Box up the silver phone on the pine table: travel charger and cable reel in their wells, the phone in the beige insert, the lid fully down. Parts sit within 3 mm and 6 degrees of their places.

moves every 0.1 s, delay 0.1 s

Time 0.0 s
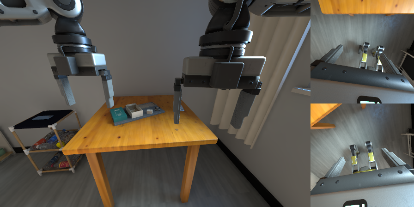C522 R527535296500600500599500486110e591493264 L455533316500600500599500486110e401494271 E508523

hold
B503500503
B510500512
B520500523
B531501535
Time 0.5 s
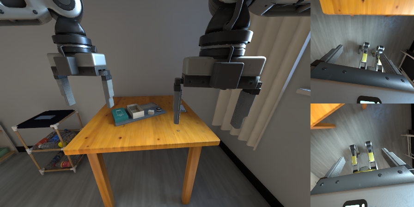C522 R527535296500600500599500486110e591493264 L455533316500600500599500486110e401494271 E508523

L499501501 B541502546
B549503556
R499500501 B556503563
B561504569
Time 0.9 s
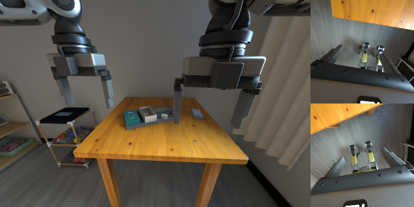C522 R527535296500600500599500486110e590493264 L455533316500600500599500486110e401494271 E508523

L500500500 B565504574
L499500500 B567505578
R499500500 B568505579
B567505578
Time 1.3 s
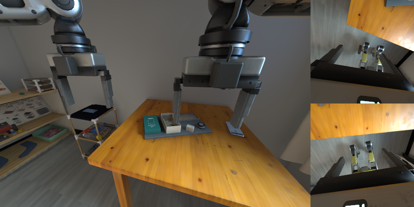C522 R527535296500600500599500486110e590492264 L455533316500600500599500486110e400494271 E508523

B565505574
B561504570
B556503564
B549503556
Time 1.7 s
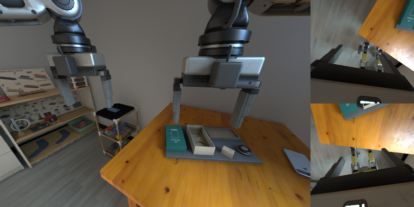C522 R527535296500600500599500486110e590492263 L455533316500600500599500486110e401494271 E508523

B541502547
R500500499 B531501537
R501500499 B521500526
L501499499 B511500513
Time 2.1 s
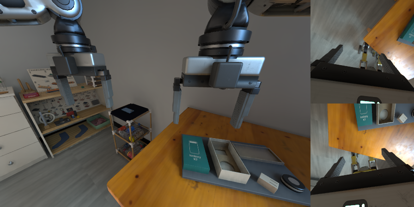C522 R527535296500600500599500486110e590492263 L455533316500600500599500486110e401494271 E508523

hold
hold
L501500500
hold
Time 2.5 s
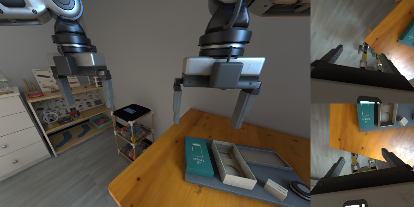C522 R527535296500600500599500486110e590493264 L455533316500600500599500486110e401494271 E508523

hold
hold
E498500
E482502
E454504
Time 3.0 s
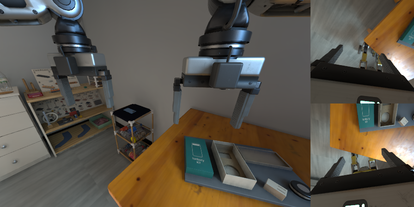C522 R526535297500600500599500488110e590492265 L454533315500600500599500488110e400494270 E507523

E419507
E391510
E376511
E377511
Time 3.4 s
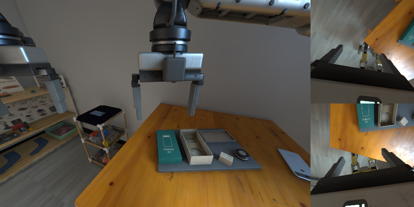C524 R496534301500600500596500527110e567492297 L423532290500600500596500527110e391493227 E484525

E396509
E428507
hold
hold
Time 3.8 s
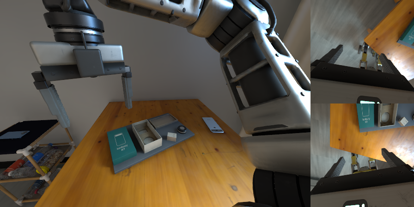C526 R469533295500600500580500560110e537491316 L405531258500600500580500560110e398492188 E463527

hold
hold
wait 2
R501501501500501500460
R506507506500503500460
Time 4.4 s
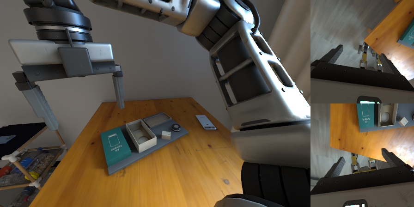C526 R468533294500600500579500561105e536491317 L404531256500600500579500562110e399492186 E462527

R512514513500507500471
R520522522500511500500
R525528528500514500500
R528531530500516500500e534518511
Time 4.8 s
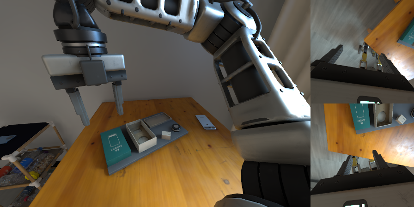C526 R475540301500600500586500551060e545496322 L404531256500600500579500562110e399492186 E462527

R528532531500517500500e535518509
R529532531500517500500e534521508
R529533531500517500500e533524507
R529533531500517500500e532524504
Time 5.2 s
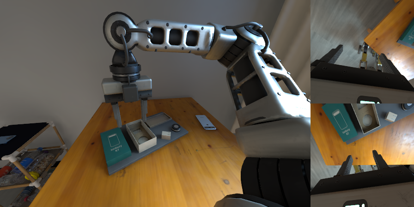C526 R487555314500600500596500528060e560506325 L404531256500600500579500562110e399492186 E462527

R529532531500516500500
R529532531500516499500
R529532532500517499500
R528532532501517500500
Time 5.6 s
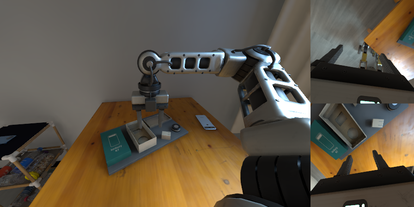C526 R499569328500600499600500504060e573517326 L404531256500600500579500562110e399492186 E462527

R528532531501516500500
R527529529501511500500
R523525525500506500500
R513520514
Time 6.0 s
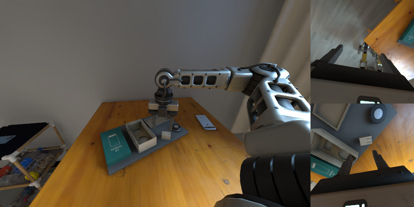C526 R511582341499600500599501484060e582527323 L404531256500600500579500562110e399492186 E462527

R504515505
R500508500501500499500
hold
hold
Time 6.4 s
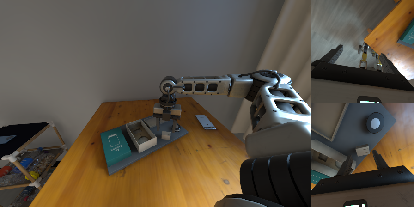C526 R514587343500600500598500483060e583528324 L404531256500600500579500562110e399492186 E462527

hold
R501504500
R502509501
R501515501
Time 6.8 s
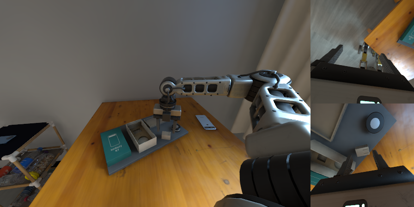C526 R514589343500600500599500483060e583529324 L404531256500600500579500562110e399492186 E462527

R500517500
R500512500
R500504500
hold
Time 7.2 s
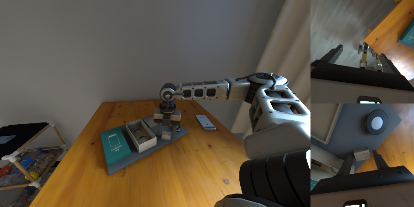C526 R514594343500600500599500483060e583530324 L404531256500600500579500562110e399492186 E462527

R500500500500500501474
hold
R500500500500500500500
hold
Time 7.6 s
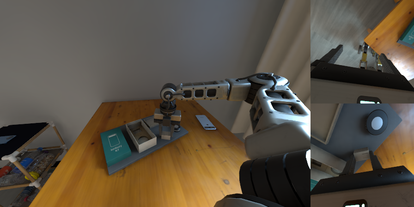C526 R514594343500600500599500483041e583530324 L404531256500600500579500562110e399492186 E462527

hold
hold
R500491500
R500481500
R500470500
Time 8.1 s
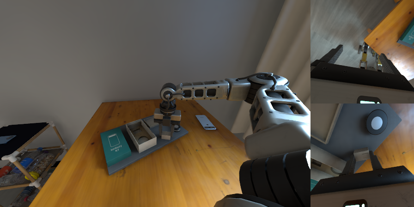C527 R514591343500600500599500483041e583529323 L404531256500600500579500562110e399492186 E462527

R497466501500499500500
R482471504500494500500
R466480508500486500500
R457490510500476499500
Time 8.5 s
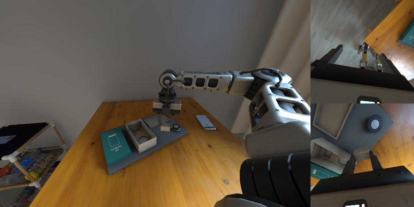C526 R509579344500600500599500489041e576524326 L404531256500600500579500562110e399492186 E462527

R455497511500469500500e456484514
R455500510500466501500
R457502510500467501500
R459507510500475500500
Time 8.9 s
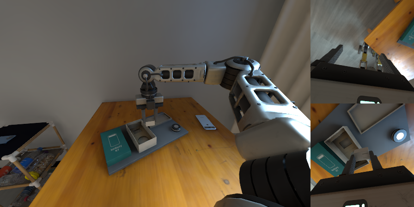C526 R490577349500600499594500534041e557519332 L404531256500600500579500562110e399492186 E462527

R464514509501485500500
R479520505501493501500
R493523502
R500520501
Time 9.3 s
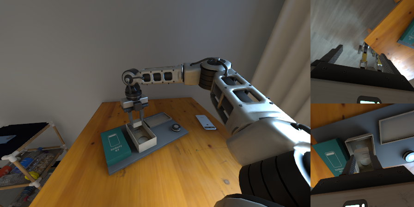C526 R478584352500600500585500552041e547522334 L404531256500600500579500562110e399492186 E462527

R501515500
R501507500
hold
hold
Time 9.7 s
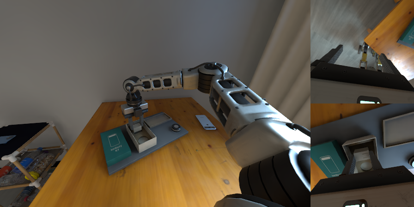C526 R478589352500600500585500552041e547524334 L404531256500600500579500562110e399492186 E462527

hold
R500485500e499491498
R500472500e501486496
R500477500503500501500
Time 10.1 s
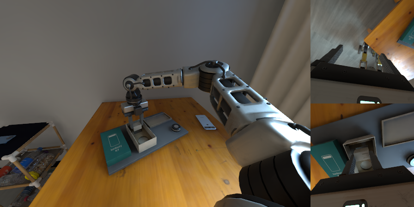C526 R478583352499600500585500552041e548520334 L404531256500600500579500562110e399492186 E462527

R501494499504500502500
R501511500503500502500
R501520500
R500520500
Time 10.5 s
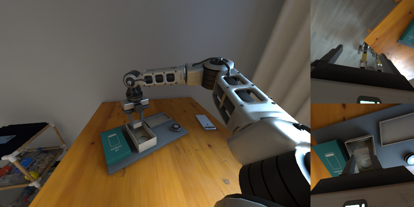C526 R478585352497600504585500552041e549521334 L404531256500600500579500562110e399492186 E462527

R500514500
R500507500
hold
hold
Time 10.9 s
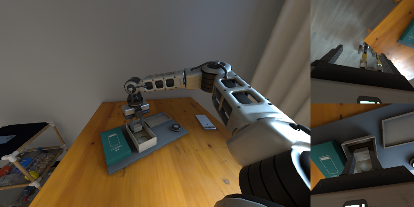C526 R478589352497600504585500552041e549523334 L404531256500600500579500562110e399492186 E462527

hold
R500501500
R499503500
R499505500
R500506500
R500506500
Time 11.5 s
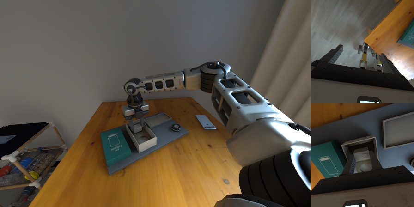C526 R478591352497600504585500552041e549523334 L404531256500600500579500562110e399492186 E462527

R500506500
R500506500
hold
hold
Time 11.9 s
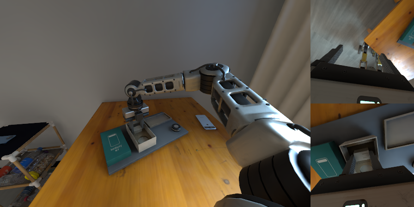C526 R478593352497600504585500552041e549524335 L404531256500600500579500562110e399492186 E462527

R500502499500500500510
R500502499500500500505
hold
hold
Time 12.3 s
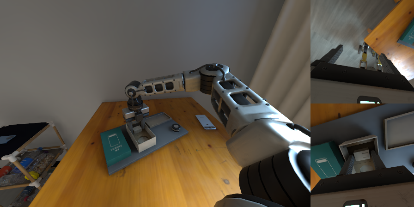C526 R478593351497600504585500552046e549524334 L404531256500600500579500562110e399492186 E462527

R500498500
R500485500
R502471501
R515470502500503500500
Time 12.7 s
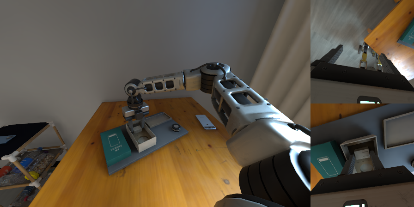C526 R478587352497600504585500552046e550522334 L404531256500600500579500562110e399492186 E462527

R531479504500507499500e528492494
R540490505499511499500e534497493
R540496505498515500520e533503493
R539500505498518500500e532506492
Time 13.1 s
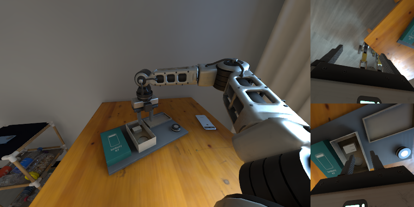C526 R493582353498600504592500538057e563521331 L404531256500600500579500562110e399492186 E462527

R539500505498518499500
R539500504499518499500
R539501504499518499500
R539500505498518499500
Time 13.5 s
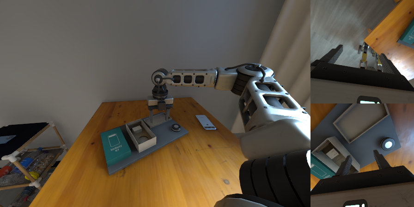C526 R510582355499600502599500512066e577525326 L404531256500600500579500562110e399492186 E462527

R539501505498518500500
R538506505499513500500
R534513504500508499500
R521518503500504499500
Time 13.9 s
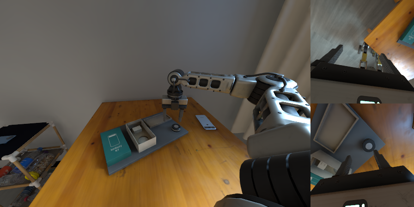C526 R526584357500600500600500492066e588532320 L404531256500600500579500562110e399492186 E462527

R508519501
R501513500
hold
hold
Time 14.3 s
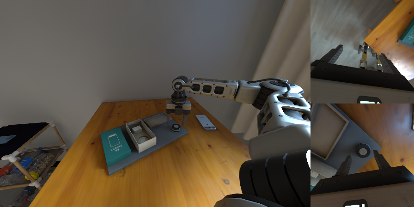C526 R528590357500600500600500491066e589534320 L404531256500600500579500562110e399492186 E462527

hold
R502504502
R504509504
R503513503
R501513501
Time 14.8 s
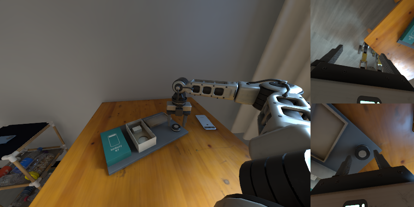C526 R529593358500600500600500491066e590535319 L404531256500600500579500562110e399492186 E462527

R500509500
hold
hold
R500500500500500500474
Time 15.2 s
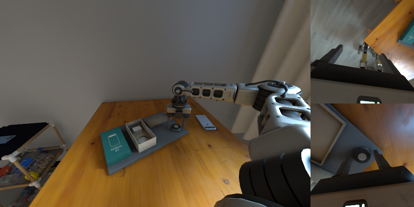C526 R529595358500600500600500491066e590535320 L404531256500600500579500562110e399492186 E462527

hold
hold
hold
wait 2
R500491500
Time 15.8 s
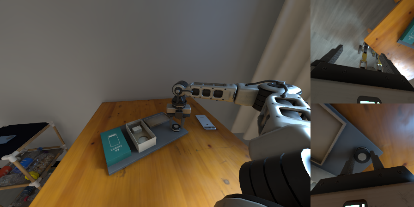C526 R529595358500600500600500491046e590535320 L404531256500600500579500562110e399492186 E462527

R500481500
R500470499
R497466498
R484471492500501500500e491485505
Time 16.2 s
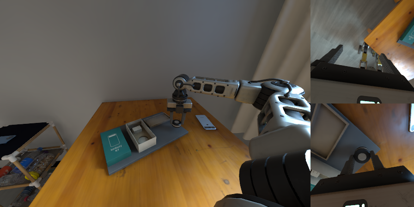C526 R529584358500600500600500491046e590533319 L404531256500600500579500562110e399492186 E462527

R470480485500502500500
R461490480500503500500
R458498479499504500500
R457500479499505500500
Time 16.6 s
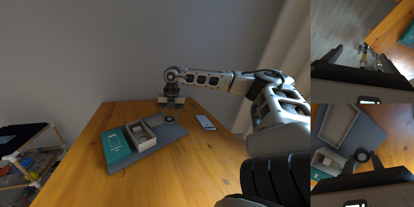C526 R514579351500600500599500486046e581526324 L404531256500600500579500562110e399493186 E462527

R458500478500505500500e469484512
R458500477500505501500e467483510
R458501479500505501500
R462507481500504501500
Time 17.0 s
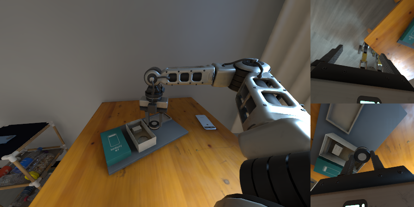C526 R495579341500600500598500479046e566519329 L404531256500600500579500562110e399492186 E462527

R469514484
R483519491
R494522497
R500520500
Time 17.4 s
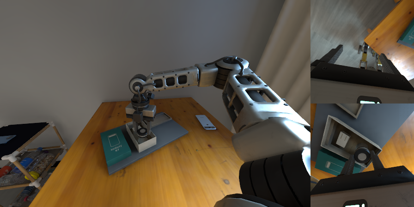C526 R487587337500600500597500477046e558520332 L404531256500600500579500562110e399492186 E462527

R501515500500500500500
R501507500
hold
hold
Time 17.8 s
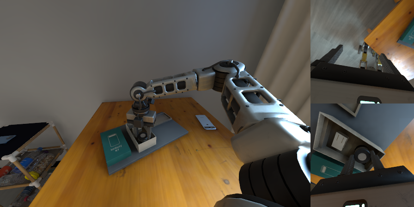C526 R487591337500600500597500477046e558522333 L404531256500600500579500562110e399492186 E462527

R500500501
R499502502
R499504502
R500505501
R500505501
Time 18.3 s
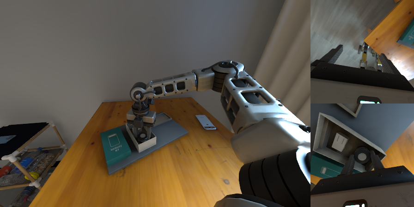C526 R487592337500600500597500477046e557522333 L404531256500600500579500562110e399492186 E462527

R500506500
R500506500
R500505500
R500502500
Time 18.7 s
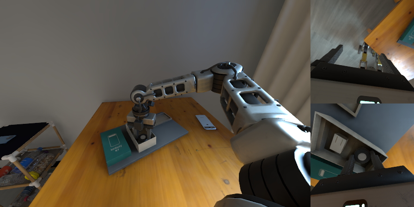C526 R487594338500600500597500477046e557523333 L404531256500600500579500562110e399492186 E462527

hold
hold
R500500500500500500510
R500500500500500500505
hold
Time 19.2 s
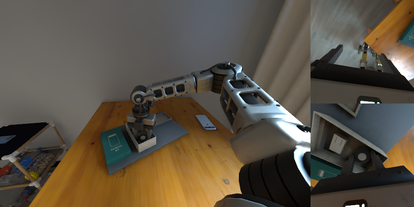C526 R487594338500600500597500477051e557523333 L404531256500600500579500562110e399492186 E462527

hold
R500492500e500493498
R500475500
R508466504
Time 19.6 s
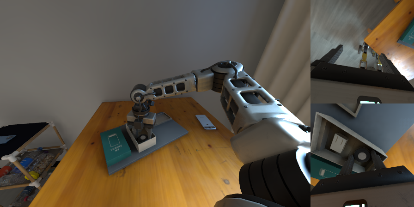C527 R487590338500600500597500477051e557521332 L404531256500600500579500562110e399492186 E462527

R525472512500499500500
R539484520500497500500
R546494523500496500500
R548499524500495499536
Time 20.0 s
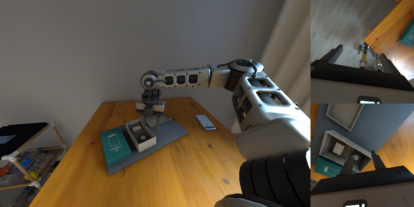C526 R501581345499600500598501481051e572523328 L404531256500600500579500562110e399492186 E462527

R548501524500495499500e535515486
R548500525500495500500e532512484
R548500525500495500500e529515484
R548500524500495499500e525517485
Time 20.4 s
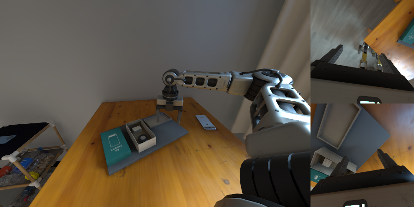C526 R522582355499600500599501488087e586530321 L404531256500600500579500562110e399492186 E462527

R548500524500495499500
R548500525500494499500
R548500525500494499500
R547500524501495500500
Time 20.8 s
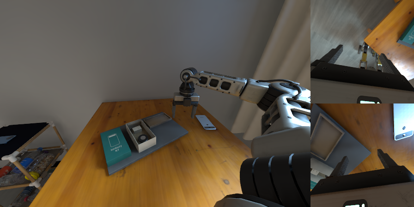C526 R543582366500600499600500497087e594536316 L404531256500600500579500562110e399492186 E462527

R547500524501495500500
R548500525500495499500
R548500525500495499500
R545503523500495499500
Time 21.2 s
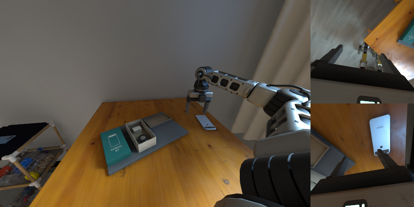C526 R563582376499600499600501504087e597539313 L404531256500600500579500562110e399492186 E462527

R540509521
R530517516501498499500
R515526508
R503528503
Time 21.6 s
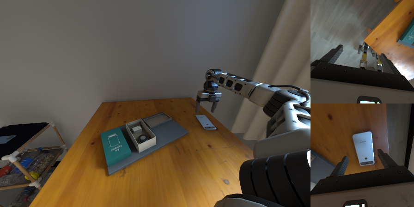C526 R576589382500600500600500508087e597539313 L404531256500600500579500562110e399492186 E462527

R499524501
R499516500
R500507500
R500502500
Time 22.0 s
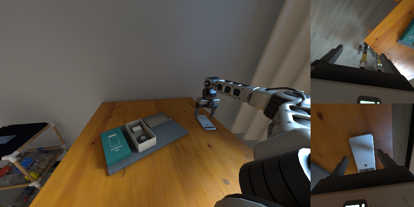C526 R576596382500600500600500508087e597540313 L404531256500600500579500562110e399492186 E462527

hold
hold
R502504492500503500500
R503508486500504500500
R502510489500503501500
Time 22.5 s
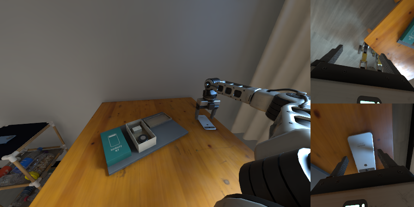C526 R577598379500600500600500504087e599542311 L404531256500600500579500562110e399492186 E462527

R501510496
hold
R500502500
hold
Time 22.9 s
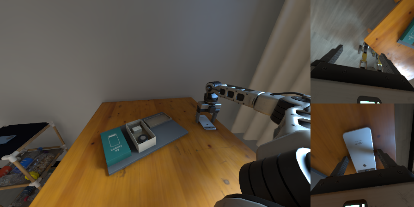C526 R577601378500600500600500503087e600542310 L404531256500600500579500562110e399492186 E462527

R500500500500500500473
hold
hold
hold
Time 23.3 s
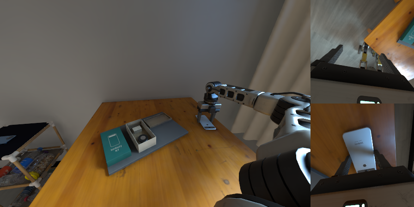C526 R577601378500600500600500503068e600542310 L404531256500600500579500562110e399492186 E462527

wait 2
R500486500
R497473500500501500500
R483472499500504500500
R468480499500507499500
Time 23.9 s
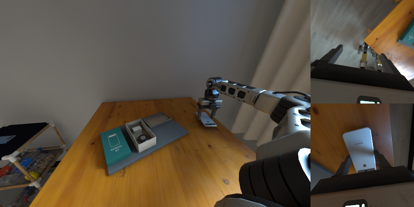C526 R574593378500600500600500501068e599541310 L404531256500600500579500562110e399492186 E462527

R461489499500512499500
R461496498500516500500
R462499498500518501500
R462499499500518501500e486488512 Le500500501
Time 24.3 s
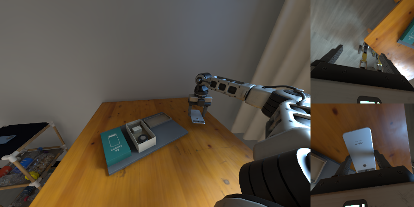C526 R558590377500600500598500479068e594538315 L404531256500600500579500562110e399492186 E462527

R462499499500518500500
R463498499500518500500
R463500498500518500500
R463499498500518501500
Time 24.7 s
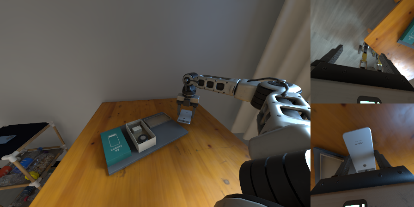C526 R542590377501600500589499454068e587533321 L404531256500600500579500562110e399492186 E462527

R462499498500518501500
R462499498500518500500
R462499499500518500500
R463499499500518501500
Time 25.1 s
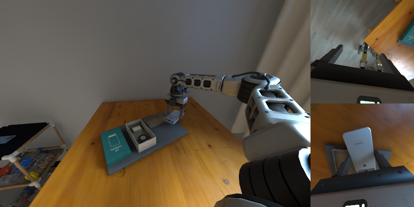C526 R525589376500600500573499432068e577529327 L404531256500600500579500562110e399492186 E462527

R465499499500517501500e475490510
R468499498500516500500
R475499499501512500500
R483500499501508500500
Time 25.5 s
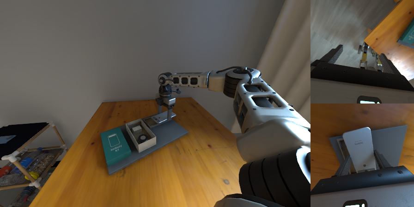C526 R512589376500600500556500417068e568526331 L404531256500600500579500562110e399492186 E462527

R492499500500504500500
hold
hold
hold
hold
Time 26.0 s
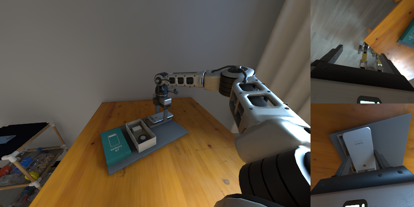C526 R510589376500600500553500415068e566526331 L404531256500600500579500562110e399492186 E462527

hold
R501500500
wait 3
R497501501497500501500
R492502503494500502500
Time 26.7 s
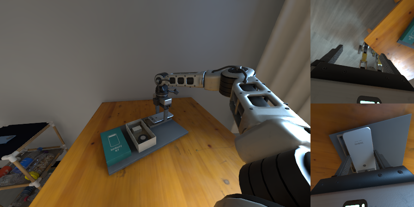C526 R510589376500600499553500415068e565526332 L404531256500600500579500562110e399492186 E462527

R488505505494500502500
R487508505497500501500
R492509504
R498507502500500500500
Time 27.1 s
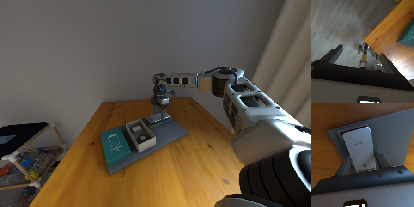C526 R505592378498600492553495415068e559528334 L404531256500600500579500562110e399492186 E462527

R501504503
R501502505
R501501504
R500502501501500500500
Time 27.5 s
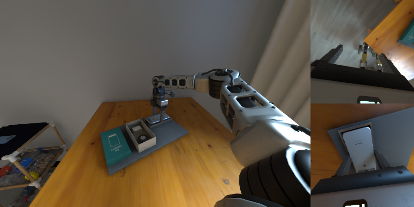C526 R505594379498600492553495415068e558529334 L404531256500600500579500562110e399492186 E462527

R500502499504500501500
R500501498505500501500
R500500499503501501500
hold
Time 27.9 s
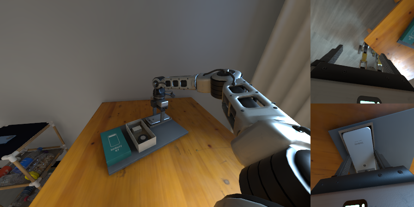C526 R505595379497600497553499415068e560528333 L404531256500600500579500562110e399492186 E462527

R500500500500500500500
hold
R500500500500500500522
hold
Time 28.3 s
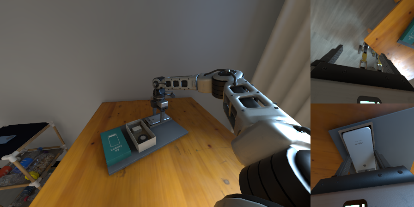C526 R505595379497600498553500415080e561528333 L404531256500600500579500562110e399492186 E462527

hold
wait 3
R500503499501500498500
R500505499503500497500
R500504500
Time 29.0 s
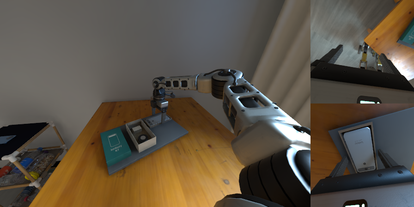C526 R505596379498600499553500415090e560528333 L404531256500600500579500562110e399492186 E462527

R500501500501499499500
R500500500
hold
R500500500500500500481
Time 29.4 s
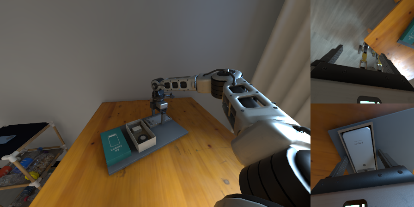C526 R505597379500600500553500415090e560528333 L404531256500600500579500562110e399492186 E462527

hold
hold
hold
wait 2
R500491500500500500504
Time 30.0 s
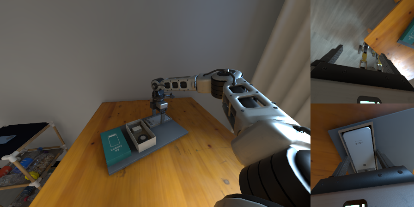C526 R505597379500600500553500415079e560528333 L404531256500600500579500562110e399492186 E462527

R500480500
R500469500
R499464498500502500500
R494470486499508500500e502485496
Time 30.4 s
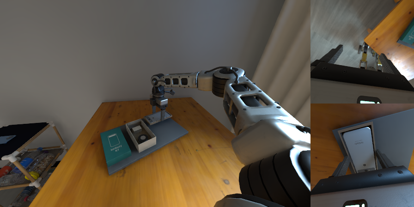C526 R505587379500600500553500415079e561525332 L404531256500600500579500562110e399492186 E462527

R489479474500515500500
R489489471500525500500
R490496474500533500500
R491500476499536500500
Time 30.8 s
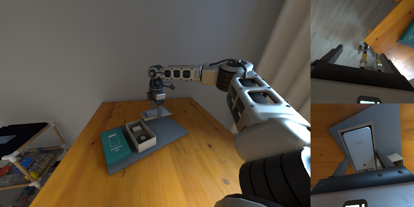C526 R501580369500600500527500404079e563521331 L404531256500600500579500562110e399492186 E462527

R491500476499536500500
R491499475500537500500e502493497
R490499475500537500500e499491497
R490499476500536500500e498492498
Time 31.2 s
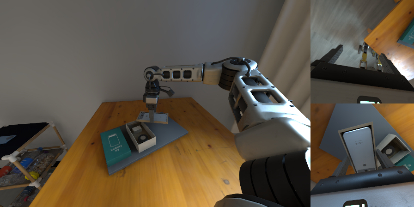C527 R497580358500600500473500404079e563518330 L404531256500600500579500562110e399493186 E462527

R491499477500536500500e498492498
R491499477500535500500
R492499478499533500500
R494499483499526500500
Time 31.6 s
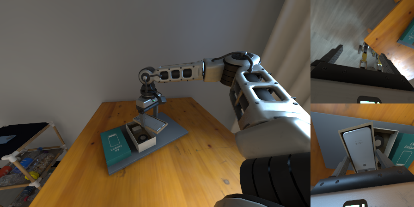C526 R493579348500600500429500430079e562515329 L404531256500600500579500562110e399492186 E462527

R496499489500518500500
R497500494500509500500
R499500498
hold
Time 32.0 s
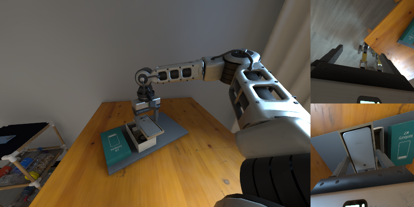C526 R492579344500600500415500448079e561514329 L404531256500600500579500562110e399492186 E462527

hold
R492501500500500497500
R484503500499500495500
R480506500499500495500
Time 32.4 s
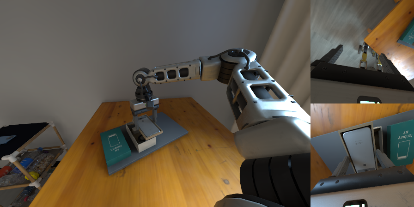C526 R488580344504600499415503448079e556513330 L404531256500600500579500562110e399492186 E462527

R482508500499500497500
R489509500
R496507500
R497504501
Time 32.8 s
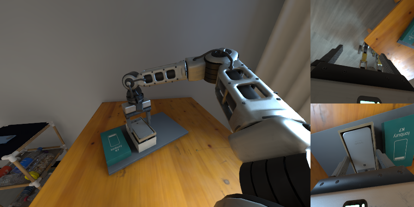C526 R483584344507600498415505448079e549514331 L404531256500600500579500562110e399492186 E462527

R495501501
R496501501
R499502500501500501500
R501505500501500504500
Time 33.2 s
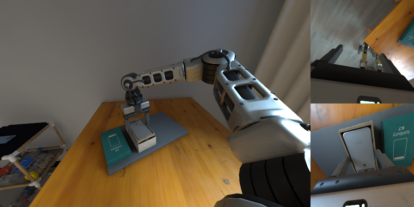C526 R482585345506600498415505448079e548514332 L404531256500600500579500562110e399492186 E462527

R501505500501500506500
R501503500501500505500
hold
hold
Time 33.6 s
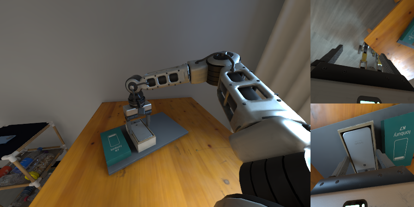C526 R482586344500600500415500448079e552516332 L404531256500600500579500562110e399492186 E462527

R500500500500500500510
R500500500500500500507
hold
hold
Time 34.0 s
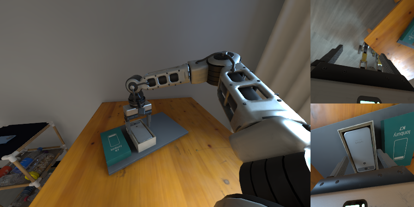C526 R482586344500600500415500448086e552516332 L404531256500600500579500562110e399492186 E462527

R500498500
R500488500
R500477500e501489496
R500474500
R500478500
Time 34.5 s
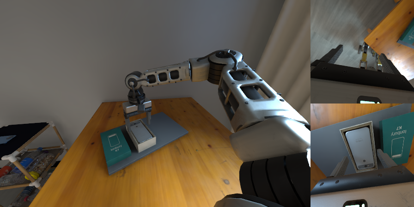C526 R482580345500600500415500448086e552513330 L404531256500600500579500562110e399492186 E462527

R500487500
hold
hold
hold
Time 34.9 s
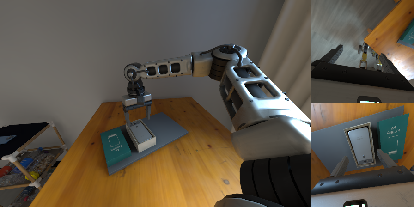C526 R482575345500600500415500448086e552512330 L404531256500600500579500562110e399493186 E462527

hold
R492502496500500500523
R483505491
R474508485
R467510481
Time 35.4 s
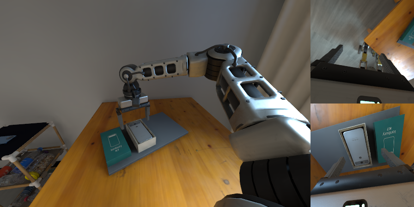C526 R476577341500600500415500448109e546511330 L404531256500600500579500562110e399493186 E462527

R462512479
R461513479e461499496
R466514481
R474515485
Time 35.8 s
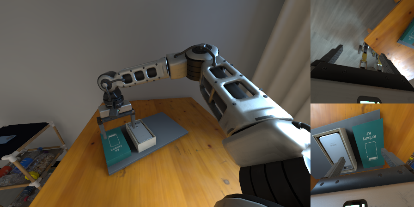C526 R460583332500600500415500448109e530511329 L404531256500600500579500562110e399492186 E462527

R486513492
R496511498
R500506500
hold
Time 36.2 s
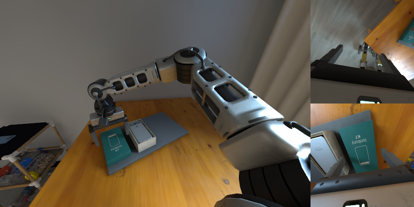C526 R456587330500600500415500448109e526513329 L404531256500600500579500562110e399492186 E462527

hold
R500500500500499500500
hold
hold
R500508501
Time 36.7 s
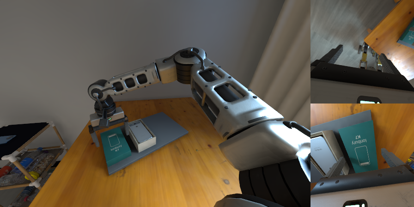C526 R456587330500600500415500447109e526513329 L404531256500600500579500562110e399492186 E462527

R500516501
R501519501
R501516501
R500510501
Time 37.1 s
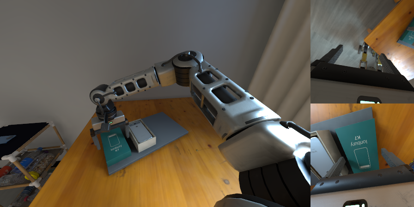C526 R457593331500600500415500447109e525517330 L404531256500600500579500562110e399492186 E462527

R500503500
hold
hold
hold
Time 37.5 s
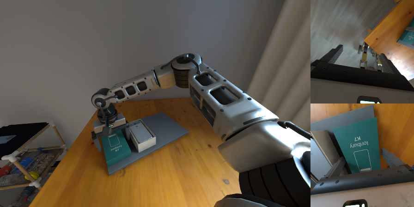C526 R457595331500600500415500447109e525517330 L404531256500600500579500562110e399492186 E462527

R500500500500500500473
hold
hold
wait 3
R500491500500500500504
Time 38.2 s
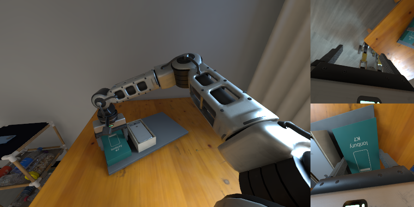C526 R457595331500600500415500447089e525517330 L404531256500600500579500562110e399492186 E462527

R500481500
R500470500
R501466502
R505470508
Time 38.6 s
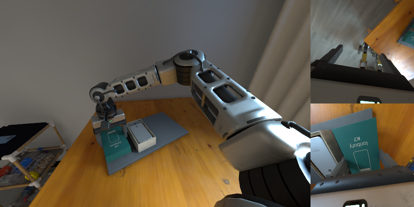C526 R457586331500600500415500447089e527512329 L404531256500600500579500562110e399492186 E462527

R509479514
R509489515500501500500
R508496512
hold
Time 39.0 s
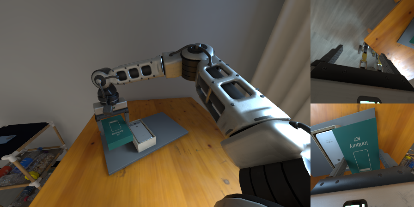C526 R460578336500600500415500448089e531511329 L404531256500600500579500562110e399492186 E462527

R501500502
hold
R500500500
R502500500
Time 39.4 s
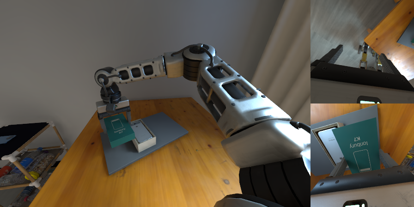C526 R461578337500600500415500448089e531511330 L404531256500600500579500562110e399492186 E462527

R512500504500500501500
R524501508500500502500e528498502
R538501512501500504500
R546502514501500504500
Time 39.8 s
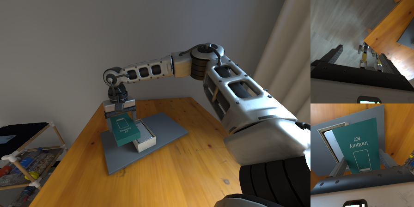C526 R470578340497600501415498448089e543511330 L404531256500600500579500562110e399492186 E462527

R541506513500500503500
R530509510500500502500
R516509505
R505508501
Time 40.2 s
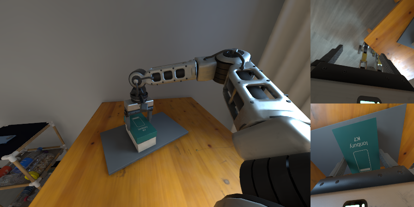C526 R484581344493600501415494448089e558515330 L404531256500600500579500562110e399492186 E462527

R497505501
R494502501
R496501501500500499500
R498503501
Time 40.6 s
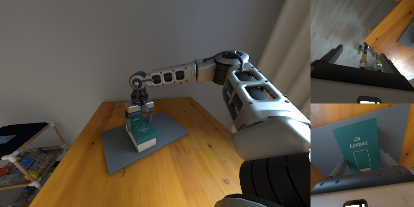C526 R482583344494600501415495448089e556515331 L404531256500600500579500562110e399492186 E462527

R499504500500500498500
R500504500500500497500
R500504500499500496500
R500504500499500496500
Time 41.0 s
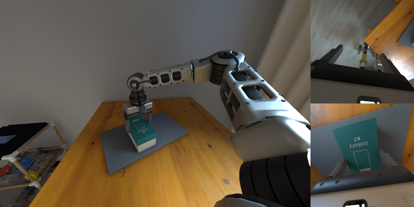C526 R482584344498600500415499448089e553515331 L404531256500600500579500562110e399492186 E462527

hold
hold
hold
R500507500
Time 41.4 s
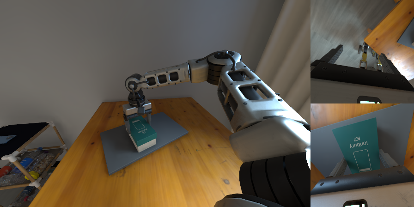C526 R482585344500600500415500448089e551515331 L404531256500600500579500562110e399492186 E462527

R500515500
R501515500
R500510500
R500505500
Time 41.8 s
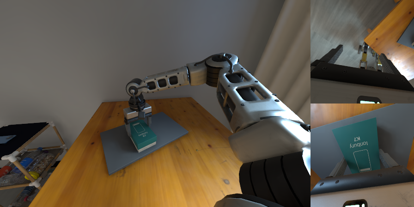C526 R482590344500600500415500448089e551517332 L404531256500600500579500562110e399492186 E462527

hold
R500502500500500500500
hold
R500500500
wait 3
R500500500500500500521
hold
hold
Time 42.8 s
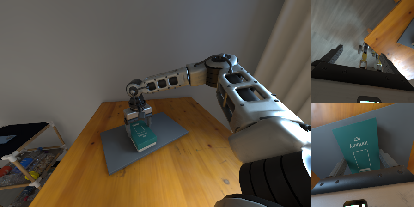C526 R482590344500600500415500448107e551517332 L404531256500600500579500562110e399492186 E462527

hold
hold
R500493500
R500484500
R500471500
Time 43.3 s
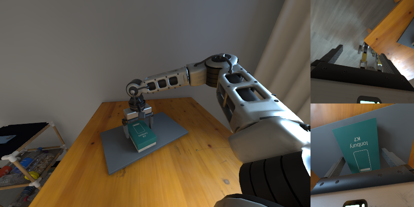C526 R482588344500600500415500448110e552516332 L404531256500600500579500562110e399492186 E462527

R501461500
R501456500
R500458500
R500467499
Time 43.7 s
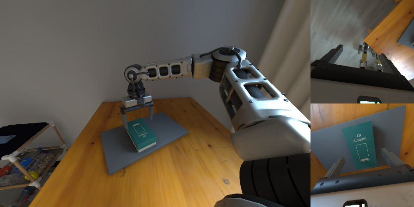C526 R483572344500600500415500448110e553511329 L404531256500600500579500562110e399492186 E462527

R500477500
R500488500
hold
hold
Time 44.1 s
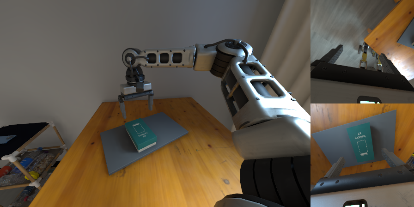C526 R483563344500600500415500448110e553509329 L404531256500600500579500562110e399492186 E462527

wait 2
R499500500
R499501501e498497499
R499501501
hold
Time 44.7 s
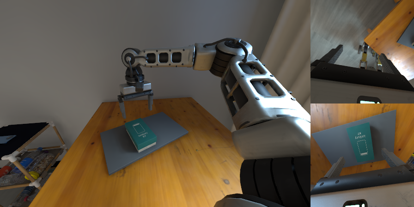C526 R482564345500600500415500448110e552508328 L404531256500600500579500562110e399492186 E462527

hold
hold
hold
hold
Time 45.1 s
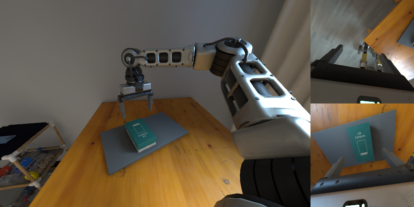C526 R482564345500600500415500448110e552508328 L404531256500600500579500562110e399492186 E462527

hold
hold
hold
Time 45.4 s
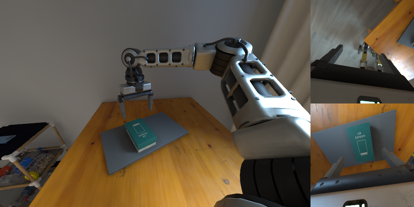C526 R482564345500600500415500448110e552508328 L404531256500600500579500562110e399492186 E462527

hold
hold
hold
hold
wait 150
done
